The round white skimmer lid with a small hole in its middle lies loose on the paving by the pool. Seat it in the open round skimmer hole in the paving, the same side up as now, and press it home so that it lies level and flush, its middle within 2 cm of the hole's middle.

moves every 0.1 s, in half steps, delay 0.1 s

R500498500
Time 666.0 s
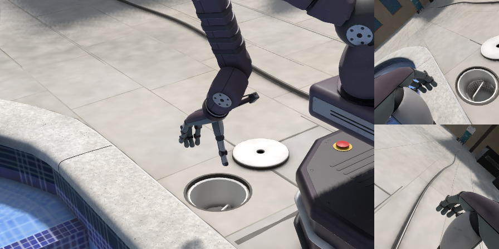C528 R663705733500600500445500584114t515476637i521609641m504609641r487610636l472611618e662566678 L502704601500600500555500416114t515524637i521391641m504391641r487390636l472389618e503559563

R500504500 L500504500
R500516500e500520500 L500518500e500518500
R500536498e500538500 L500536500e500538500
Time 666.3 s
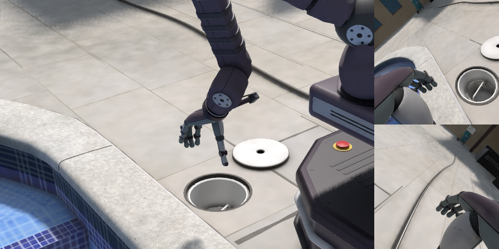C528 R663705733500600500445500584114t515476637i521609641m504609641r487610636l472611618e662566679 L502704601500600500555500416114t515524637i521391641m504391641r487390636l472389618e503560563

R500554498e500556502 L500554498e498556500
R500562498e498564504 L500562498e496564502
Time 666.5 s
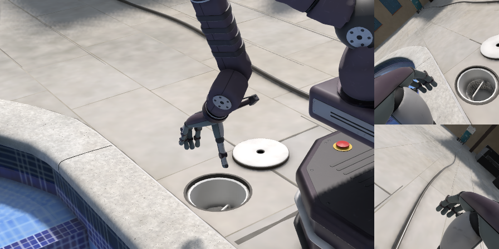C528 R663708733500600500445500584114t515476637i521609641m504609641r487610636l472611618e662570679 L502707601500600500555500416114t515524637i521391641m504391641r487390636l472389618e503564563

R500562500e498564504 L500562498e496564502
R500560500e498562502 L500560500e498562502
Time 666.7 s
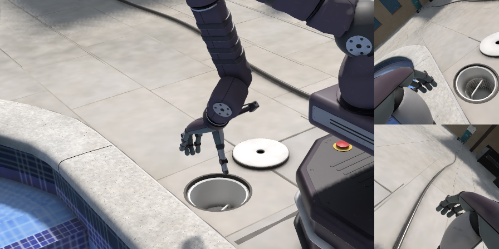C528 R663713732500600500445500584114t515476637i521609641m504609641r487610636l472611618e662575679 L502712601500600500555500416114t515524637i521391641m504391641r487390636l472389618e502569563

R500554500e500558500 L500554500e500556500
R500544500e502548496 L500544500e506546498
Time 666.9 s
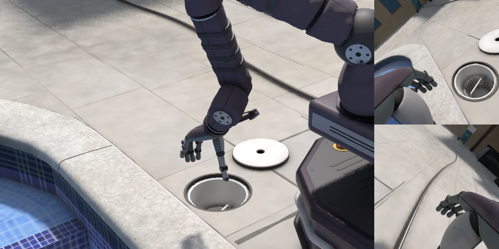C528 R663718732500600500445500584114t515476637i521609641m504609641r487610636l472611618e662580679 L502717601500600500555500416114t515524637i521391641m504391641r487390636l472389618e502574563

hold
hold
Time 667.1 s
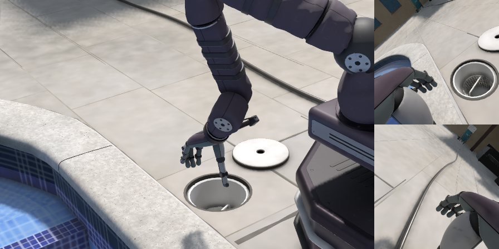C528 R663722733500600500445500584114t515476637i521609641m504609641r487610636l472611618e662583679 L502721601500600500555500416114t515524637i521391641m504391641r487390636l472389618e503577563

hold
hold
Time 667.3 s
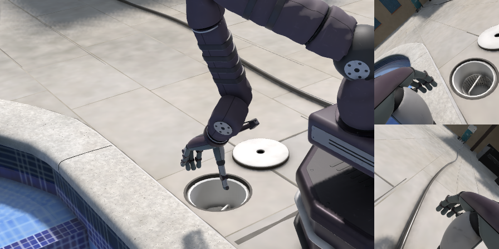C528 R663723733500600500445500584114t515476637i521609641m504609641r487610636l472611618e662584678 L502722601500600500555500416114t515524637i521391641m504391641r487390636l472389618e503577563

L502502500
hold
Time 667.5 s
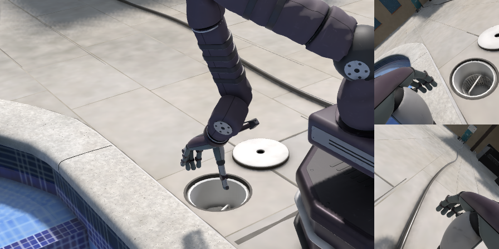C528 R663723733500600500445500584114t515476637i521609641m504609641r487610636l472611618e662584678 L502722601500600500555500416114t515524637i521391641m504391641r487390636l472389618e503577563

hold
L506502514500502500500t500490502i500512500m500512500r500512500l501509503
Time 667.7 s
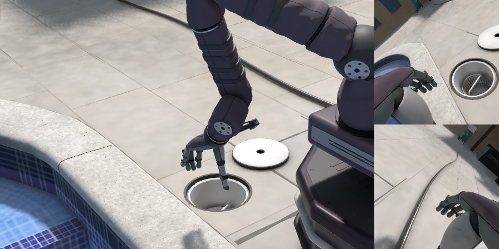C528 R663723733500600500445500584114t515476637i521609641m504609641r487610636l472611618e662584678 L502722601500600500555500416114t515524637i521391641m504391641r487390636l472389618e503577563

L513504530500506500500t500489502l501510503
L522508553500512500500i500511500m500511500r500511500l500507501
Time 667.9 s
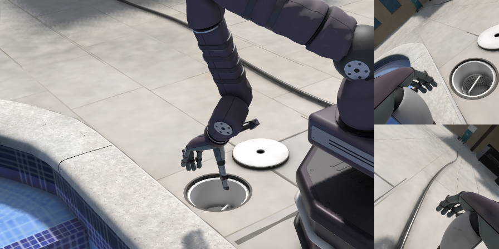C528 R663723733500600500445500584114t515476637i521609641m504609641r487610636l472611618e662584678 L502722602500600500554500416105t515518639i521399641m504398641r487398636l473395621e503578564

L532512573500516500500t500495500l500504499
L541516595500520500500t500489502i500505500
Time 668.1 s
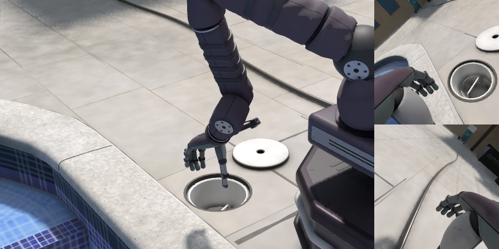C528 R663723733500600500445500584114t515476637i521609641m504609641r487610636l472611618e662584678 L504723606500600500552500414094t515513639i521404641m504404641r488403636l473399621e504579568

L548520614500522500500t500498500i500501500l500502500
L552522624502524500500
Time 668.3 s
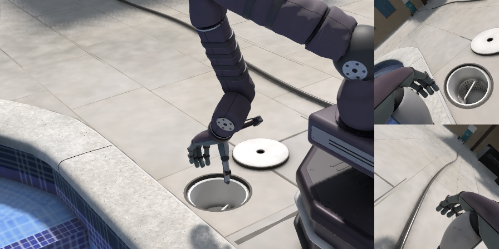C528 R663723733500600500445500584114t515476637i521609641m504609641r487610636l472611618e662584678 L507724613500600500547499412086t515507641i521407641m504405641r488404636l473402620e505581575

L554524628502526500500
L554524628502526500500i500499500
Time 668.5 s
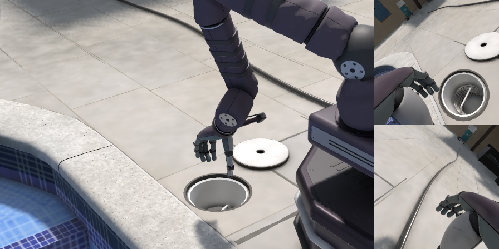C528 R663723733500600500445500584114t515476637i521609641m504609641r487610636l472611618e662584678 L512726623500600500541500409089t515510640i521406641m504405641r488404636l473402621e508583582

L554526628500526500500
L554526628500526502500
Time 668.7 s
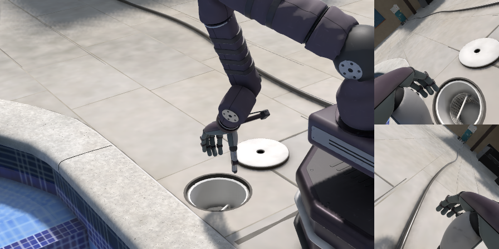C528 R663723733500600500445500584114t515476637i521609641m504609641r487610636l472611618e662584678 L516728633500600500534500406090t515510640i521406641m504405641r488404636l473402621e511586589

L556528628500526500500
L556528628502526500500
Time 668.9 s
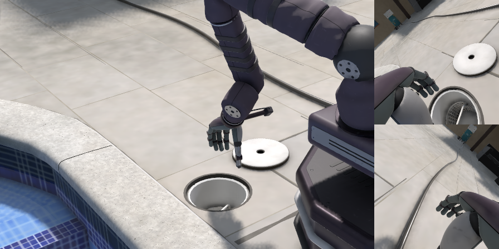C528 R663723733500600500445500584114t515476637i521609641m504609641r487610636l472611618e662584678 L520731643500600499527499404090t515510640i521406641m504405641r488404636l473402621e515588597

L554528628502526500500
L554530628502526500500
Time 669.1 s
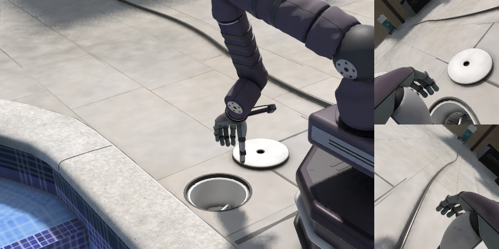C528 R663723733500600500445500584114t515476637i521609641m504609641r487610636l472611618e662584678 L525733654500600499520499402090t515510640i521405641m504405641r488404636l473402621e520592603

L554532628502526500500
L554534626502526500500
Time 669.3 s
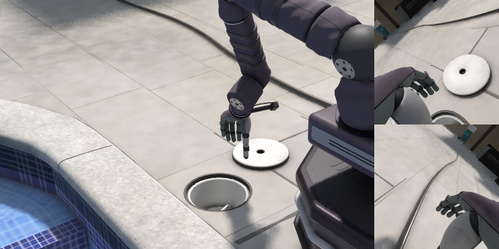C528 R663723733500600500445500584114t515476637i521609641m504609641r487610636l472611618e662584678 L529736664500600500513500401090t515510640i521405641m504405641r488404636l473402621e525595609

L554536626502526500500
L554538624500526502500
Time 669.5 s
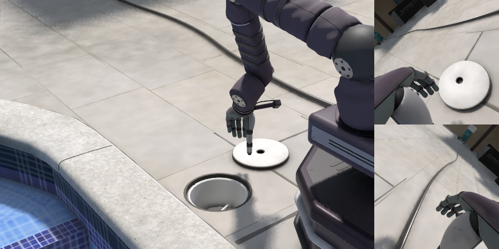C528 R663723733500600500445500584114t515476637i521609641m504609641r487610636l472611618e662584678 L533738674501600500506500400090t515510640i521405641m504405641r488404636l473402621e530600615

L552540624500526502500
L550542618502524500500
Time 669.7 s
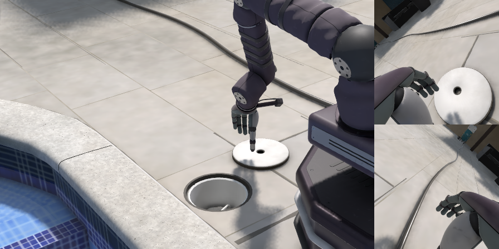C528 R663723733500600500445500584114t515476637i521609641m504609641r487610636l472611618e662584678 L537742684500600499499499400090t515510640i521405641m504405641r488404636l473402621e537606620

L546542610502524500500
L541540595502520500500
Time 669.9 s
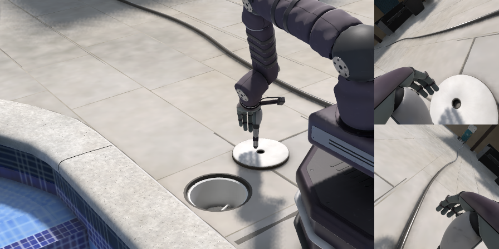C528 R663723733500600500445500584114t515476637i521609641m504609641r487610636l472611618e662584678 L541745693500600499492499400090t515510640i521405641m504405641r488404636l473402621e542613623

L533536579502518500500
L524530559502512500500
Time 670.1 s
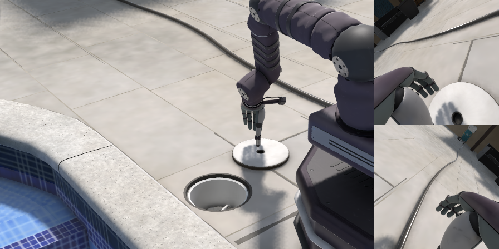C528 R663723733500600500445500584114t515476637i521609641m504609641r487610636l472611618e662584678 L545749701500600499486499401090t515510640i521405641m504405641r488404636l473402621e547619625

L517524541502510500500
L511514524
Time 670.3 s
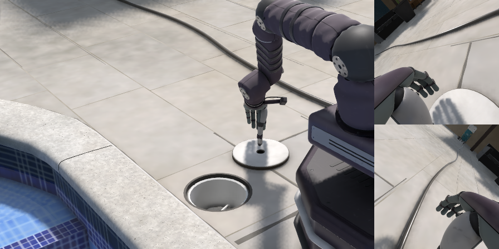C528 R663723733500600500445500584114t515476637i521609641m504609641r487610636l472611618e662584678 L547751706500600499482499402090t515510640i521405641m504405641r488404636l473402621e549624626

hold
L502500504
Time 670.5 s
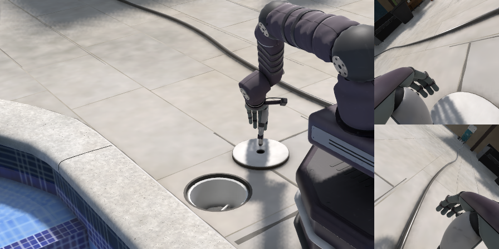C528 R663723733500600500445500584114t515476637i521609641m504609641r487610636l472611618e662584678 L548753707500600499481499402090t515510640i521405641m504405641r488404636l473402621e550627626

hold
hold
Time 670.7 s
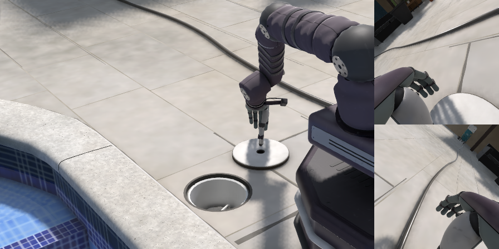C528 R663723733500600500445500584114t515476637i521609641m504609641r487610636l472611618e662584678 L548753708500600500480500402090t515510640i521405641m504405641r488404636l473402621e550627626

hold
hold
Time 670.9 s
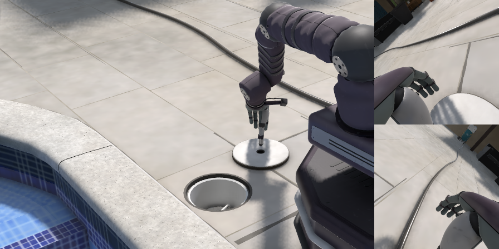C528 R663723733500600500445500584114t515476637i521609641m504609641r487610636l472611618e662584678 L548753708500600500480500402090t515510640i521405641m504405641r488404636l473402621e550627626

hold
L500496500
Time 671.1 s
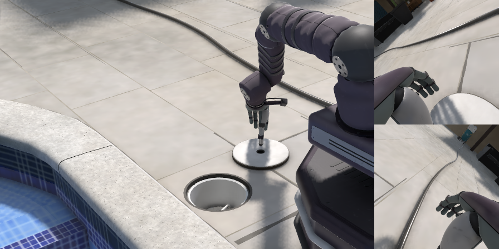C528 R663723733500600500445500584114t515476637i521609641m504609641r487610636l472611618e662584678 L548753708500600500480500402090t515510640i521405641m504405641r488404636l473402621e549627626

hold
hold
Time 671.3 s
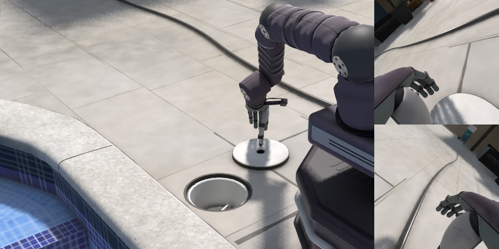C528 R663723733500600500445500584114t515476637i521609641m504609641r487610636l472611618e662584678 L548753708500600500480500402090t515510640i521405641m504405641r488404636l473402621e549626626

L500500498
L498504498
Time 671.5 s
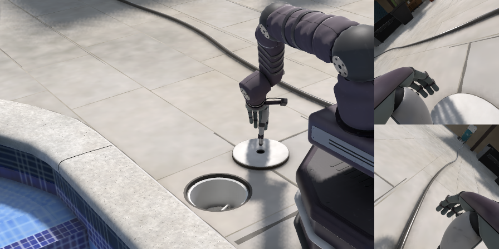C528 R663723733500600500445500584114t515476637i521609641m504609641r487610636l472611618e662584678 L548753708500600500480500402090t515510640i521405641m504405641r488404636l473402621e549626626

L498508496
L496512496
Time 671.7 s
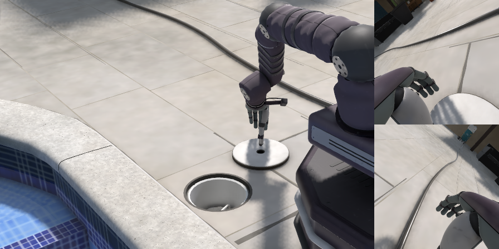C528 R663723733500600500445500584114t515476637i521609641m504609641r487610636l472611618e662584678 L548753708500600500480500402090t515510640i521405641m504405641r488404636l473402621e549627626

L498514496
L498514498
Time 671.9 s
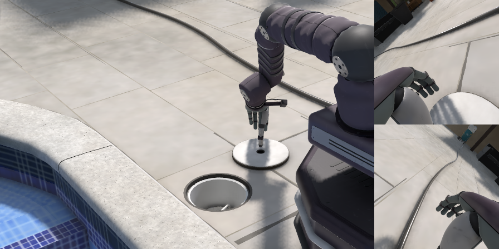C528 R663723733500600500445500584114t515476637i521609641m504609641r487610636l472611618e662584678 L547754707500600500480500402090t515510640i521405641m504405641r488404636l473402621e549628626

L498514498
L498514498
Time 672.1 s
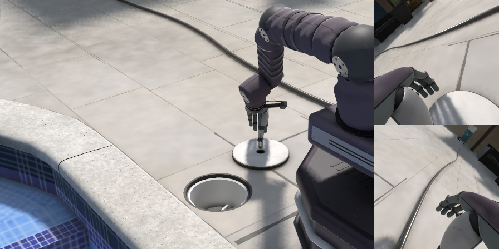C528 R663723733500600500445500584114t515476637i521609641m504609641r487610636l472611618e662584678 L547755707500600500480500402090t515510640i521405641m504405641r488404636l473402621e549629625

L500514498
L500514500502500500500
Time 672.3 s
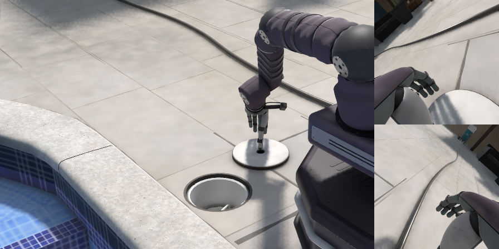C528 R663723733500600500445500584114t515476637i521609641m504609641r487610636l472611618e662584678 L547757707500600500480500402090t515510640i521405641m504405641r488404636l473402621e549631625

L500514500
L500514500
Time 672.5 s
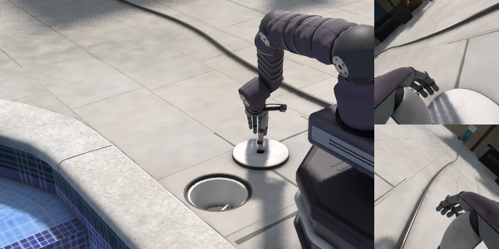C528 R663723733500600500445500584114t515476637i521609641m504609641r487610636l472611618e662584678 L547758707500600500480500402090t515510640i521405641m504405641r488404636l473402621e549632625

L500514500
L500514500
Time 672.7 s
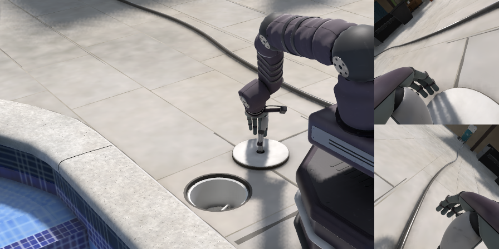C528 R663723733500600500445500584114t515476637i521609641m504609641r487610636l472611618e662584678 L547759707500600500480500402090t515510640i521405641m504405641r488404636l473402621e549634625

L500512500
hold
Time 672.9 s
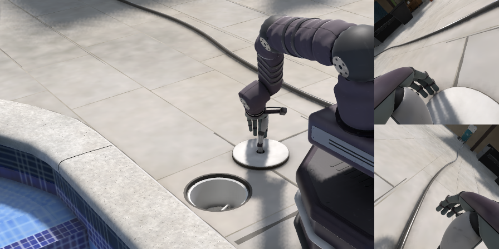C528 R663723733500600500445500584114t515476637i521609641m504609641r487610636l472611618e662584678 L547760707500600500480500402090t515510640i521405641m504405641r488404636l473402621e550635625

hold
hold
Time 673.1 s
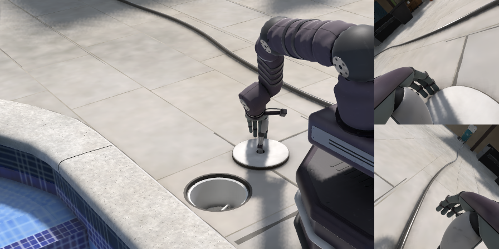C528 R663723733500600500445500584114t515476637i521609641m504609641r487610636l472611618e662584678 L547761707500600500480500402090t515510640i521405641m504405641r488404636l473402621e550636625

Lt500495500i500504500m500505500r500505500l500505500
hold
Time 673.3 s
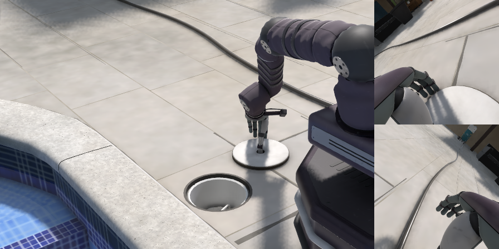C528 R663723733500600500445500584114t515476637i521609641m504609641r487610636l472611618e662584678 L547761707500600500480500402090t515510640i521406641m504405641r488405636l473402621e550636624

Lt500495500i500505500m500505500r500505500l500504500
Lt500495500i500505500m500505500r500505500l500505500
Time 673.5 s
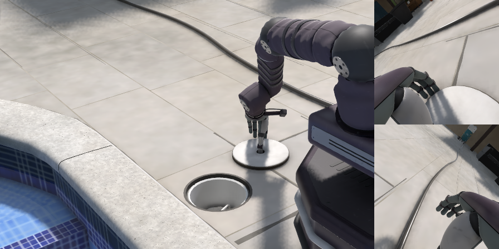C528 R663723733500600500445500584114t515476637i521609641m504609641r487610636l472611618e662584678 L547761707500600500480500402082t515506640i521409641m504409641r488409636l473407621e550636624

Lt499500500i500505500m500501500r500505500
Lt500495501i500502500m500501500r500504500l500504500
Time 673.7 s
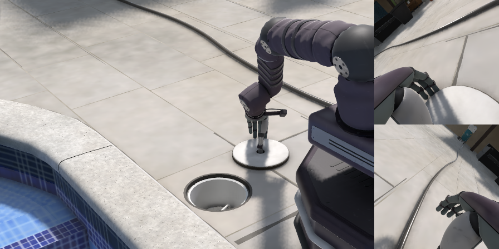C528 R663723733500600500445500584114t515476637i521609641m504609641r487610636l472611618e662584678 L547761707500600500480500402079t515505640i521411641m504411641r488412636l473410621e550636624

Lt500484501i500507500m500504500
Lt501471500i500513499m500507499
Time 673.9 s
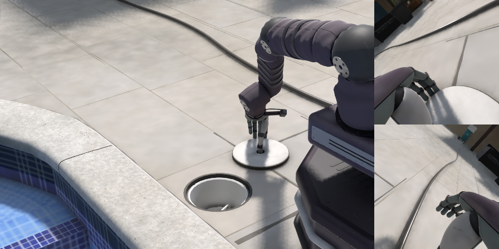C528 R663723733500600500445500584114t515476637i521609641m504609641r487610636l472611618e662584678 L547761707500600500480500402079t515505640i521411641m504410641r488414636l473412621e550636624

Lt501469498i499515498m500509498r500504499
Li499516498m500510498
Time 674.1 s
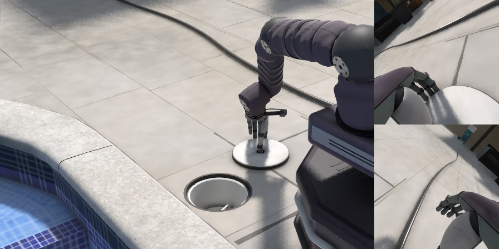C528 R663723733500600500445500584114t515476637i521609641m504609641r487610636l472611618e662584678 L547761707500600500480500402077t515503640i521411641m504410641r488414636l473413621e550636625

Li499517498l500501500
Lr500505500
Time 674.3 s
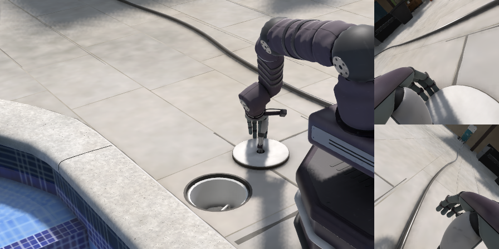C528 R663723733500600500445500584114t515476637i521609641m504609641r487610636l472611618e662584678 L547761707500600500480500402076t515502640i521411641m504411640r487415636l473413621e550636625

hold
hold
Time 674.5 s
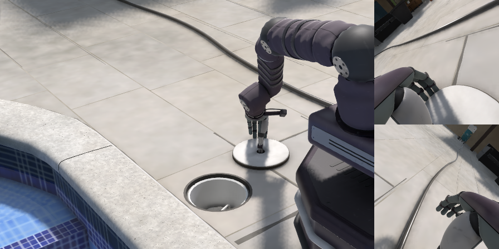C528 R663723733500600500445500584114t515476637i521609641m504609641r487610636l472611618e662584678 L547761707500600500480500402076t516502640i521411641m504411640r487415636l473413621e550636625

L498486498500496500500
L494474492500492500500
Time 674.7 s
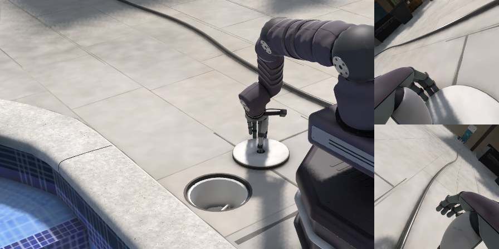C528 R663723733500600500445500584114t515476637i521609641m504609641r487610636l472611618e662584678 L547761707500600500480500402076t516502640i521411641m504411640r487415636l473413621e550636625

L481458477502486500500
L465450461502482500500
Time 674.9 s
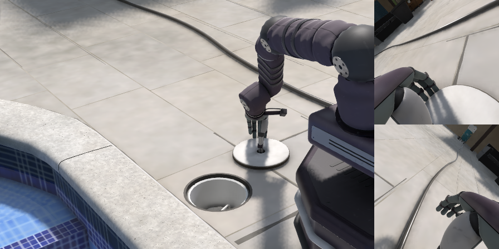C528 R663723733500600500445500584114t515476637i521609641m504609641r487610636l472611618e662584678 L547760707500600500483500402076t516502640i521411641m504411640r487415636l473413621e549632625

L444448436502476500500
L429452418502470500500
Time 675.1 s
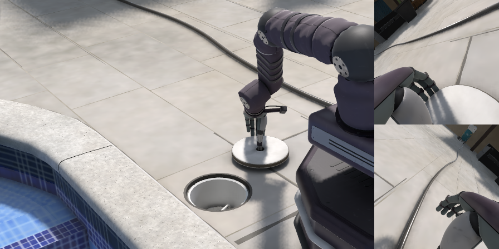C528 R663723733500600500445500584114t515476637i521609641m504609641r487610636l472611618e662584678 L544756704500600502488502401076t516502640i521411641m504411640r487415636l473414621e545625625

L415460401502466500500e419426463
L407468395502464500500
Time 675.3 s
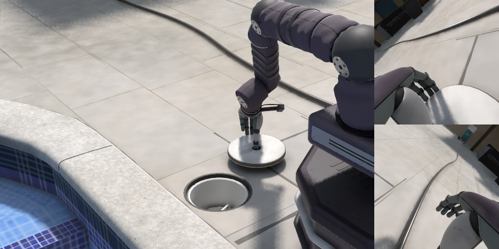C528 R663723733500600500445500584114t515476637i521609641m504609641r487610636l472611618e662584678 L538752697500600502496502400076t516502640i521411641m504411640r487415636l473414621e539618622

L404478391502462500500
L404486389502462500500t499471499r501505499
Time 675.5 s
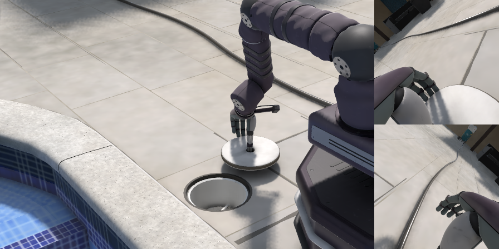C528 R663723733500600500445500584114t515476637i521609641m504609641r487610636l472611618e662584679 L531750689499600503506504400076t516502640i521411641m504411640r487415636l473414621e532614618

L404492389502462500500
L406498389502464500500
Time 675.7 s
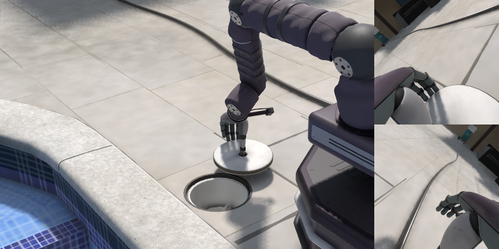C528 R663723733500600500445500584114t515476637i521609641m504609641r487610636l472611618e662584679 L523749680499600504517504402076t516503640i521411641m504411640r487415636l473414621e525611613

L409506395502464500500
L415514399502466500500
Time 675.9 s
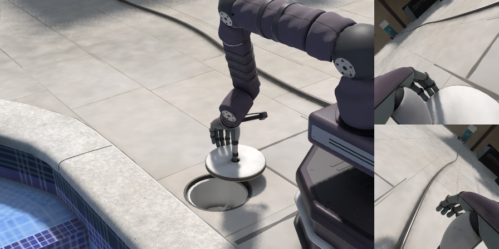C528 R663723733500600500445500584114t515476637i521609641m504609641r487610636l472611618e662584679 L515749672498600505527505404077t515503640i521412640m504411640r487415636l473414621e519610608

L425522413502470500500
L438526430502476500500
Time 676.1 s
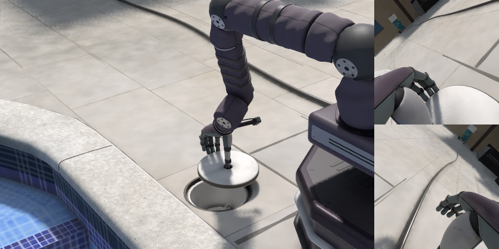C528 R663723733500600500445500584114t515476637i521609641m504609641r487610636l472611618e662584679 L509750664498600506536506407077t515503640i521412640m504411640r487415636l473414621e515611603

L458528453500482500500
L475528469500486500500
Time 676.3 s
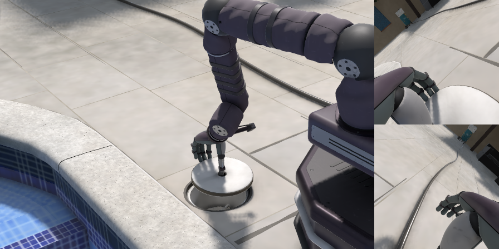C528 R663723733500600500445500584114t515476637i521609641m504609641r487610636l472611618e662584679 L504752658498600506542507409077t515503640i521412640m504411640r487415636l473414621e512613600

L486520486
hold
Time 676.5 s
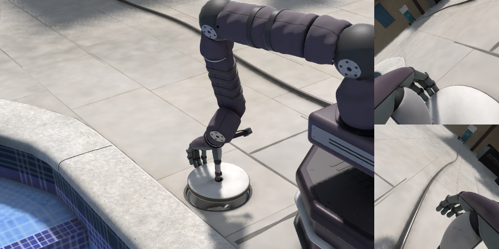C528 R663723733500600500445500584114t515476637i521609641m504609641r487610636l472611618e662584679 L502755656497600506545507411077t515503640i521412640m504411640r487415636l473414621e511615600

L498502498
hold
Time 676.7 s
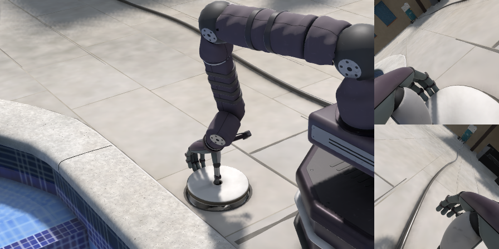C528 R663723733500600500445500584114t515476637i521609641m504609641r487610636l472611618e662584679 L501756656497600506546507412077t515503640i521412640m504411640r487415636l473414621e511616600

hold
hold
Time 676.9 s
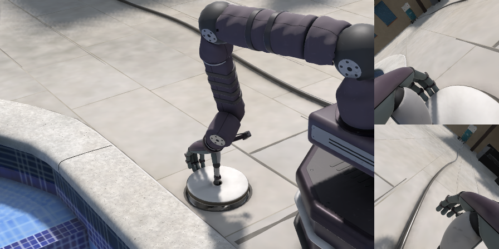C528 R663723733500600500445500584114t515476637i521609641m504609641r487610636l472611618e662584679 L501756656497600506546507412077t515503640i521412640m504411640r487415636l473414621e511616600

L500502500t498470498r501504500
L500506500
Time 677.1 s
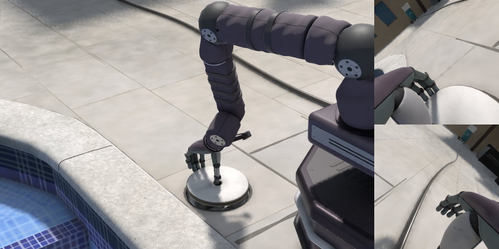C528 R663723733500600500445500584114t515476637i521609641m504609641r487610636l472611618e662584679 L501756656497600506546507412077t515503640i521412640m504411640r487415636l473414621e511616600

L502510498500500498500
L502512498
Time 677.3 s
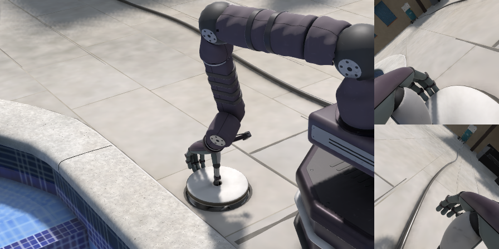C528 R663723733500600500445500584114t515476637i521609641m504609641r487610636l472611618e662584679 L501757656497600506546507411076t514503640i521412640m504411640r488415636l473414621e511617600

L502512498
L500512500
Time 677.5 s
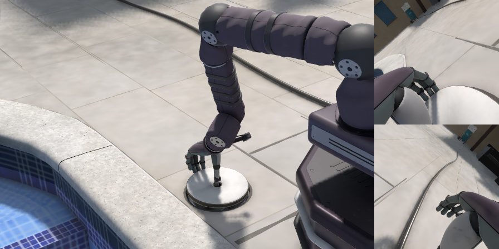C528 R663723733500600500445500584114t515476637i521609641m504609641r487610636l472611618e662584679 L501758656498600506546507412076t514503640i521412640m504411640r488415636l473414621e511618599

L500512500t501470498
L498512500
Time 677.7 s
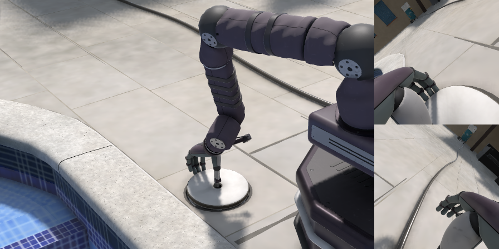C528 R663723733500600500445500584114t515476637i521609641m504609641r487610636l472611618e662584679 L502759656498600506546507412076t514503640i521412640m504411640r488415636l473414621e511619600

L500512498
L500512498
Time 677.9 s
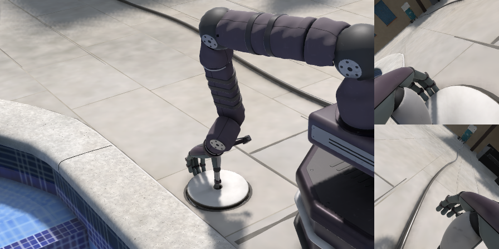C528 R663723733500600500445500584114t515476637i521609641m504609641r487610636l472611618e662584679 L501760656498600506546506412076t514503640i521412640m504411640r488415636l473414621e511620600

L500508500
L500504500
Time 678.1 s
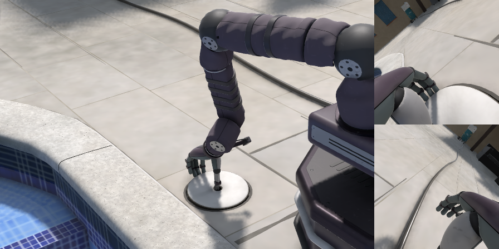C528 R663723733500600500445500584114t515476637i521609641m504609641r487610636l472611618e662584679 L501761655498600506546506412076t514503640i521412640m504411640r488415636l473414621e511621600

hold
hold
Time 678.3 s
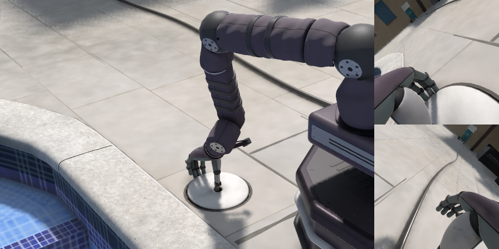C528 R663723733500600500445500584114t515476637i521609641m504609641r487610636l472611618e662584679 L501762656498600506546506412076t514503640i521412640m504411640r488415636l473414621e512622600

hold
L500498500502500500500t500485501i500508500m500505500r500502500
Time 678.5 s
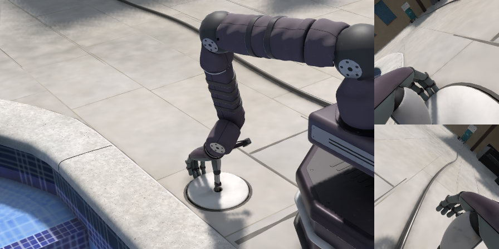C528 R663723733500600500445500584114t515476637i521609641m504609641r487610636l472611618e662584679 L501762655498600506546507412076t514503640i521412640m504411640r488415636l473414621e512622600

Lt501500500i500500501m500501500r500501500
Lt500502500i500498500m500498500r500498500l500498500
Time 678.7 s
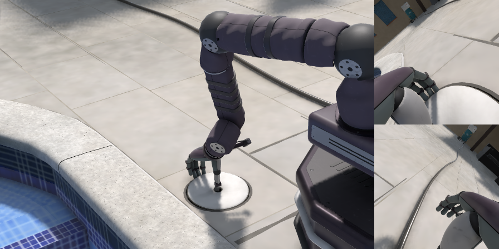C528 R663723733500600500445500584114t515476637i521609641m504609641r487610636l472611618e662584679 L501762656498600507546507412078t515503640i521411641m504411641r487415636l473414621e511622599

Lt500503500i500496500m500496500r500495500l500495500
Lt499506500i500494500m500494500r500490500l500490500
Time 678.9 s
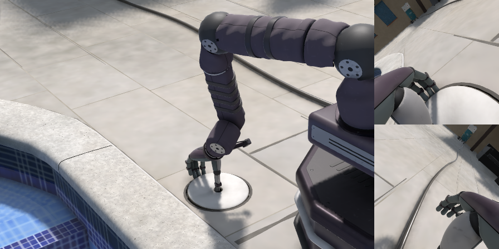C528 R663723733500600500445500584114t515476637i521609641m504609641r487610636l472611618e662584679 L501762656498600507546507412081t515506640i521410641m504409640r487413636l473412621e511622599

Lt500505500i500496500m500496500r500492500
Li500499500m500499500r500496500l500495500
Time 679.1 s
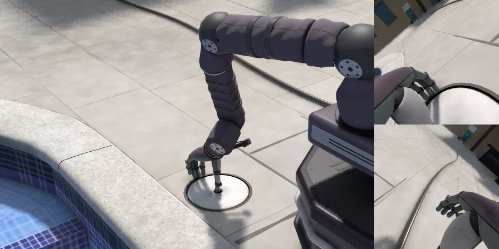C528 R663723733500600500445500584114t515476637i521609641m504609641r487610636l472611618e662584679 L501762656498600507546507412089t514509640i521406641m504405641r487407636l473405621e511622599

hold
L500494500e496500496
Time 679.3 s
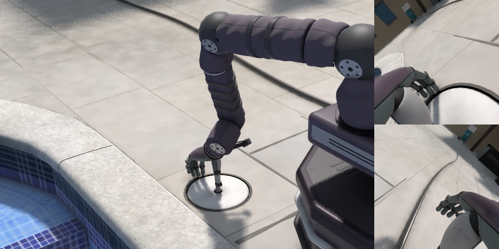C528 R663723733500600500445500584114t515476637i521609641m504609641r487610636l472611618e662584679 L501762656498600507546507412091t515511640i521405641m504405641r487405636l473402621e511622599

L500484500
L502476496
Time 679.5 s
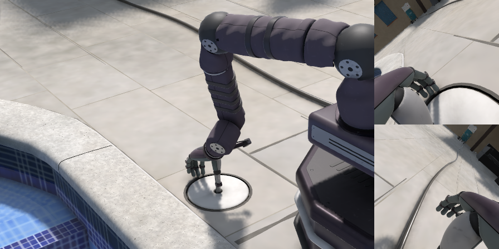C528 R663723733500600500445500584114t515476637i521609641m504609641r487610636l472611618e662584678 L501761656498600507546507412090t515511640i521405641m504405641r487405636l473402621e511621599

L504472492498502500500
L511476480496502498500
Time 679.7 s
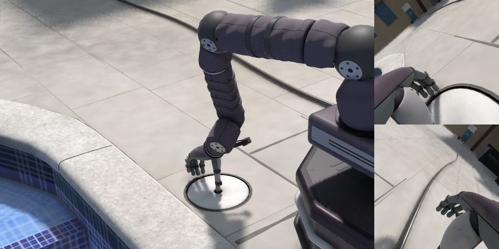C528 R663723733500600500445500584114t515476637i521609641m504609641r487610636l472611618e662584678 L501760655498600507546507412090t515511640i521405641m504405641r487405636l473402621e510619598

L519482467494500498500
L525492455492500496500
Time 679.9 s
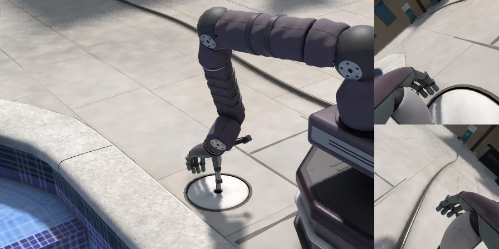C528 R663723733500600500445500584114t515476637i521609641m504609641r487610636l472611618e662584678 L502758654498600506546506411090t515511640i521405641m504405641r487405636l473402621e510617598

L528500451492500498500
L523510457
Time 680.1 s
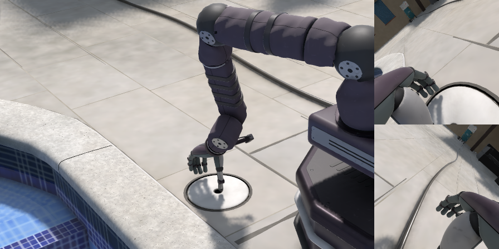C528 R663723733500600500445500584114t515476637i521609641m504609641r487610636l472611618e662584678 L504757650499600504546504411090t515511640i521405641m504405641r487405636l473402621e510615598

L517516467494500498500
L509514480
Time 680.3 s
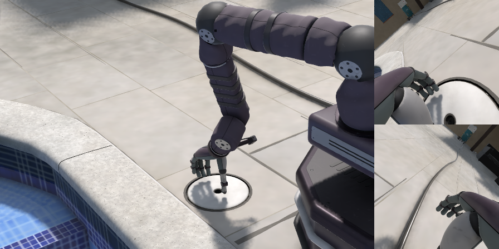C528 R663723733500600500445500584114t515476637i521609641m504609641r487610636l472611618e662584678 L506758647499600502546502411090t515511640i521405641m504405641r487405636l473402621e510616597

hold
L502504498
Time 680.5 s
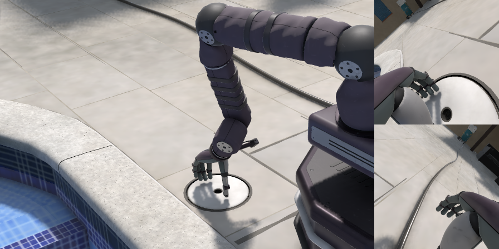C528 R663723733500600500445500584114t515476637i521609641m504609641r487610636l472611618e662584678 L507759645500600501546501411090t515511640i521405641m504405641r487405636l473402621e510616597

hold
hold
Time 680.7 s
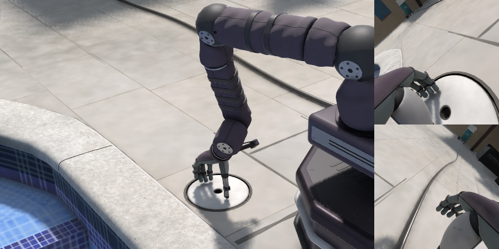C528 R663723733500600500445500584114t515476637i521609641m504609641r487610636l472611618e662584678 L507760645500600501546501411090t515511640i521405641m504405641r487405636l473402621e510617597

hold
hold
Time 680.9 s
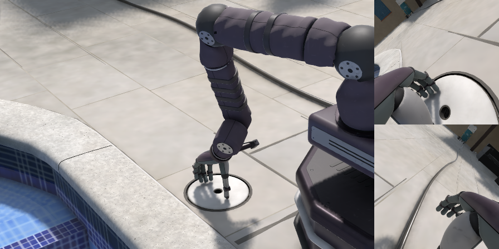C528 R663723733500600500445500584114t515476637i521609641m504609641r487610636l472611618e662584678 L507760645500600501546500411090t515511640i521405641m504405641r487405636l473402621e510617598

L500504500
L500510500
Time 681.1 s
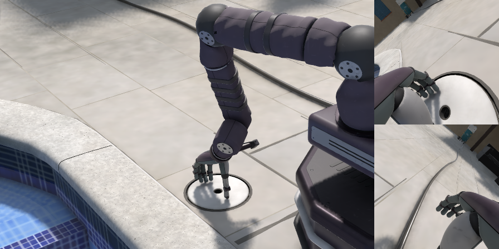C528 R663723733500600500445500584114t515476637i521609641m504609641r487610636l472611618e662584678 L507760645500600501546500411090t515511640i521405641m504405641r487405636l473402621e510617598

L500514500
L500516500
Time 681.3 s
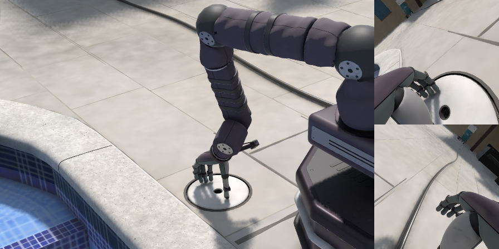C528 R663723733500600500445500584114t515476637i521609641m504609641r487610636l472611618e662584678 L507761645500600501546500411090t515511640i521405641m504405641r487405636l473402621e510618598

L500518500
L500520498i500499500
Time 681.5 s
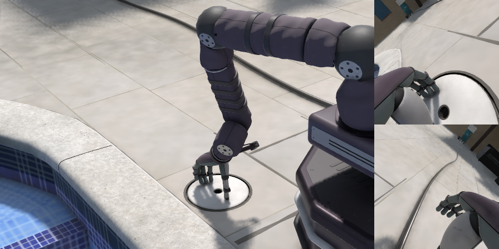C528 R663723732500600500445500584114t515476637i521609641m504609641r487610636l472611618e662584678 L507761645500600501546501411090t515511640i521407641m504406640r487405636l473402621e510618597

L502518496t500498500
L502516494i500497500
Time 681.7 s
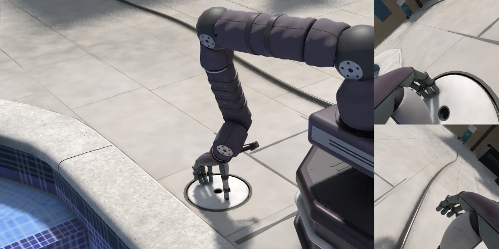C528 R663723732500600500445500584114t515476637i521609641m504609641r487610636l472611618e662584678 L507761645500600501546501411090t515513639i521408640m504407640r487405636l473402621e510619598

Li500496500
Lt500497500
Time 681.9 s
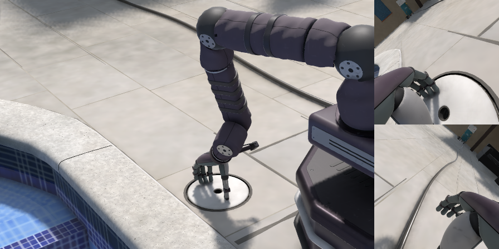C528 R663723732500600500445500584114t515476637i521609641m504609641r487610636l472611618e662584678 L507761645500600501546501411091t515512639i521408640m504406640r487405636l473402621e510618598

Lt500496500i500496500m500499501
hold
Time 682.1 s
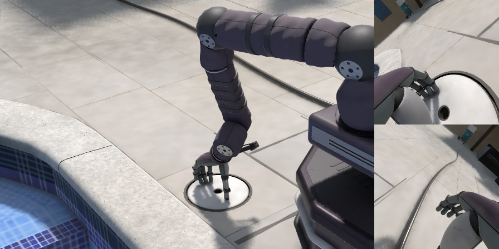C528 R663723733500600500445500584114t515476637i521609641m504609641r487610636l472611618e662584678 L507761645500600501546501411091t515512639i521407640m504406640r487405636l473402621e510618598

hold
L502490496t500496501i500496501
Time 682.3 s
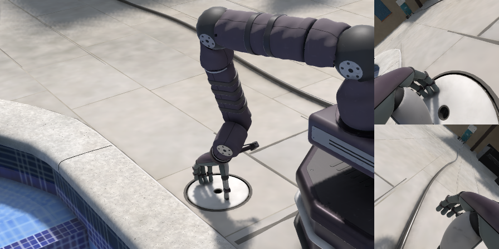C528 R663723733500600500445500584114t515476637i521609641m504609641r487610636l472611618e662584678 L507761645500600501546501411091t515512639i521406640m504405640r487405636l473402621e510618598

L504478492
L506454490
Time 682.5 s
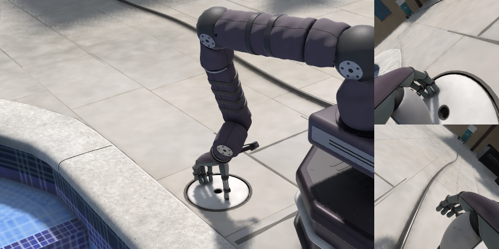C528 R663723733500600500445500584114t515476637i521609641m504609641r487610636l472611618e662584678 L507761645500600501546501411090t515509640i521403641m504404640r487405636l473402621e510618598

L506426488t500501500i500502500
L509400484t500502500i500503500
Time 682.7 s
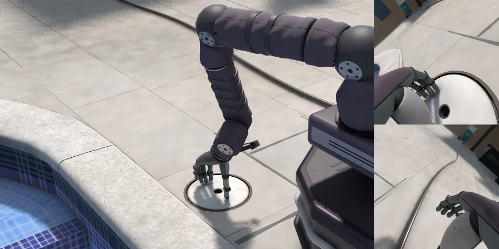C528 R663723733500600500445500584114t515476637i521609641m504609641r487610636l472611618e662584678 L508758644500600501546501411089t515508640i521402641m504405641r487405636l473402621e509613597

L511386480m500501500
L511384478
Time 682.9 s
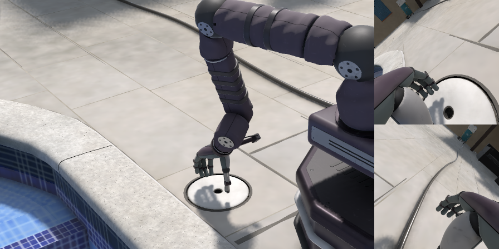C528 R663723733500600500445500584114t515476637i521609641m504609641r487610636l472611618e662584678 L508750643500600501546501411090t515510640i521405641m504405641r487405636l473402621e510604596

L513390478
L511406478
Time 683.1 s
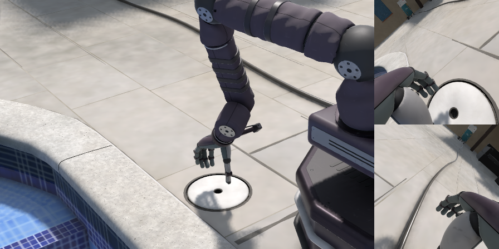C528 R663723732500600500445500584114t515476637i521609641m504609641r487610636l472611618e662584678 L509740641500600501546501411090t515510640i521405641m504406641r487405636l473402621e510595594

L511424482
L506450488
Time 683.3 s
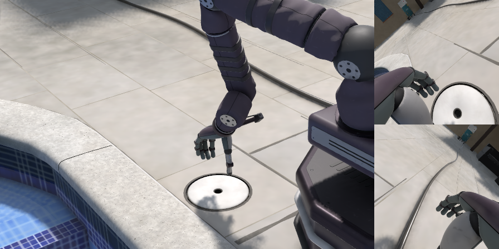C528 R663723732500600500445500584114t515476637i521609641m504609641r487610636l472611618e662584678 L510733639500600501546501411090t515510640i521405641m504406641r487405636l473402621e511589592

hold
hold
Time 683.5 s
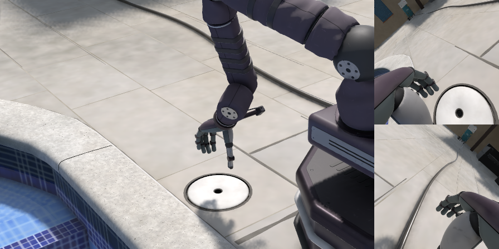C528 R663723733500600500445500584114t515476637i521609641m504609641r487610636l472611618e662584678 L511729639500600501546501411090t515510640i521405641m504406641r487405636l473402621e512586591

L500496498
hold
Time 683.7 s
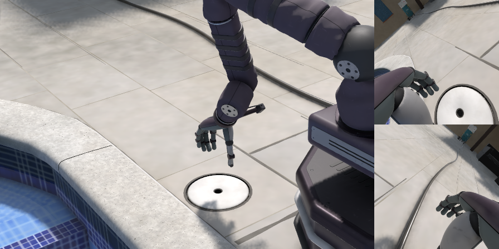C528 R663723733500600500445500584114t515476637i521609641m504609641r487610636l472611618e662584678 L511728638500600501546501411090t515510640i521405641m504406641r487405636l473402621e512586591

hold
hold
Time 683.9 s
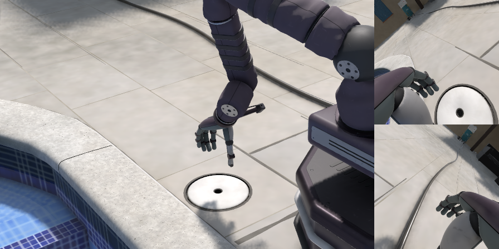C528 R663723733500600500445500584114t515476637i521609641m504609641r487610636l472611618e662584678 L511728638500600501546501411090t515510640i521405641m504406641r487405636l473402621e512585591

hold
hold
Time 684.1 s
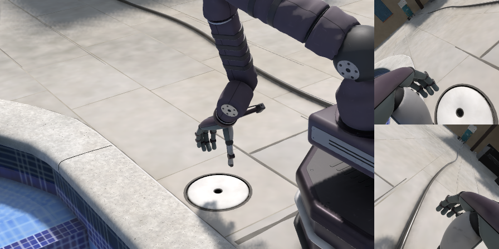C528 R663723733500600500445500584114t515476637i521609641m504609641r487610636l472611618e662584678 L511728638500600501546500411090t515510640i521405641m504406641r487405636l473402621e512585591

hold
hold
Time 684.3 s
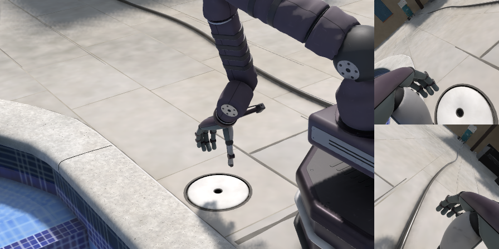C528 R663723733500600500445500584114t515476637i521609641m504609641r487610636l472611618e662584678 L511728638500600501546500411090t515510640i521405641m504406641r487405636l473402621e512585591

hold
hold
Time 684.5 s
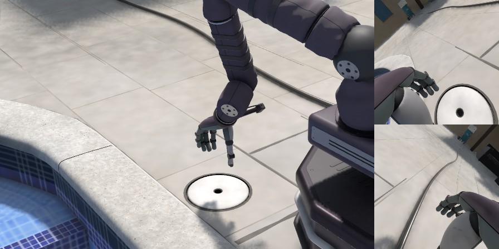C528 R663723733500600500445500584114t515476637i521609641m504609641r487610636l472611618e662584678 L511728638500600501546500411090t515510640i521405641m504406641r487405636l473402621e512585591

hold
hold
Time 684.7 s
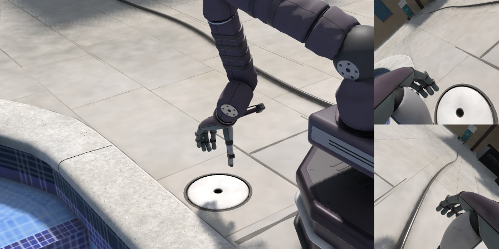C528 R663723733500600500445500584114t515476637i521609641m504609641r487610636l472611618e662584678 L511728638500600501546500411090t515510640i521405641m504406641r487405636l473402621e512585591

hold
hold
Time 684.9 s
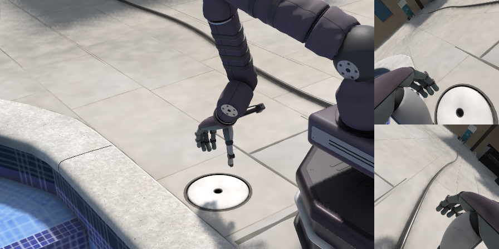C528 R663723733500600500445500584114t515476637i521609641m504609641r487610636l472611618e662584678 L511728638500600501546500411090t515510640i521405641m504406641r487405636l473402621e512585591

hold
hold
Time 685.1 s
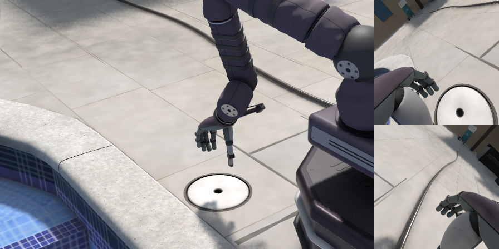C528 R663723733500600500445500584114t515476637i521609641m504609641r487610636l472611618e662584678 L511728638500600501546500411090t515510640i521405641m504406641r487405636l473402621e512585591

done
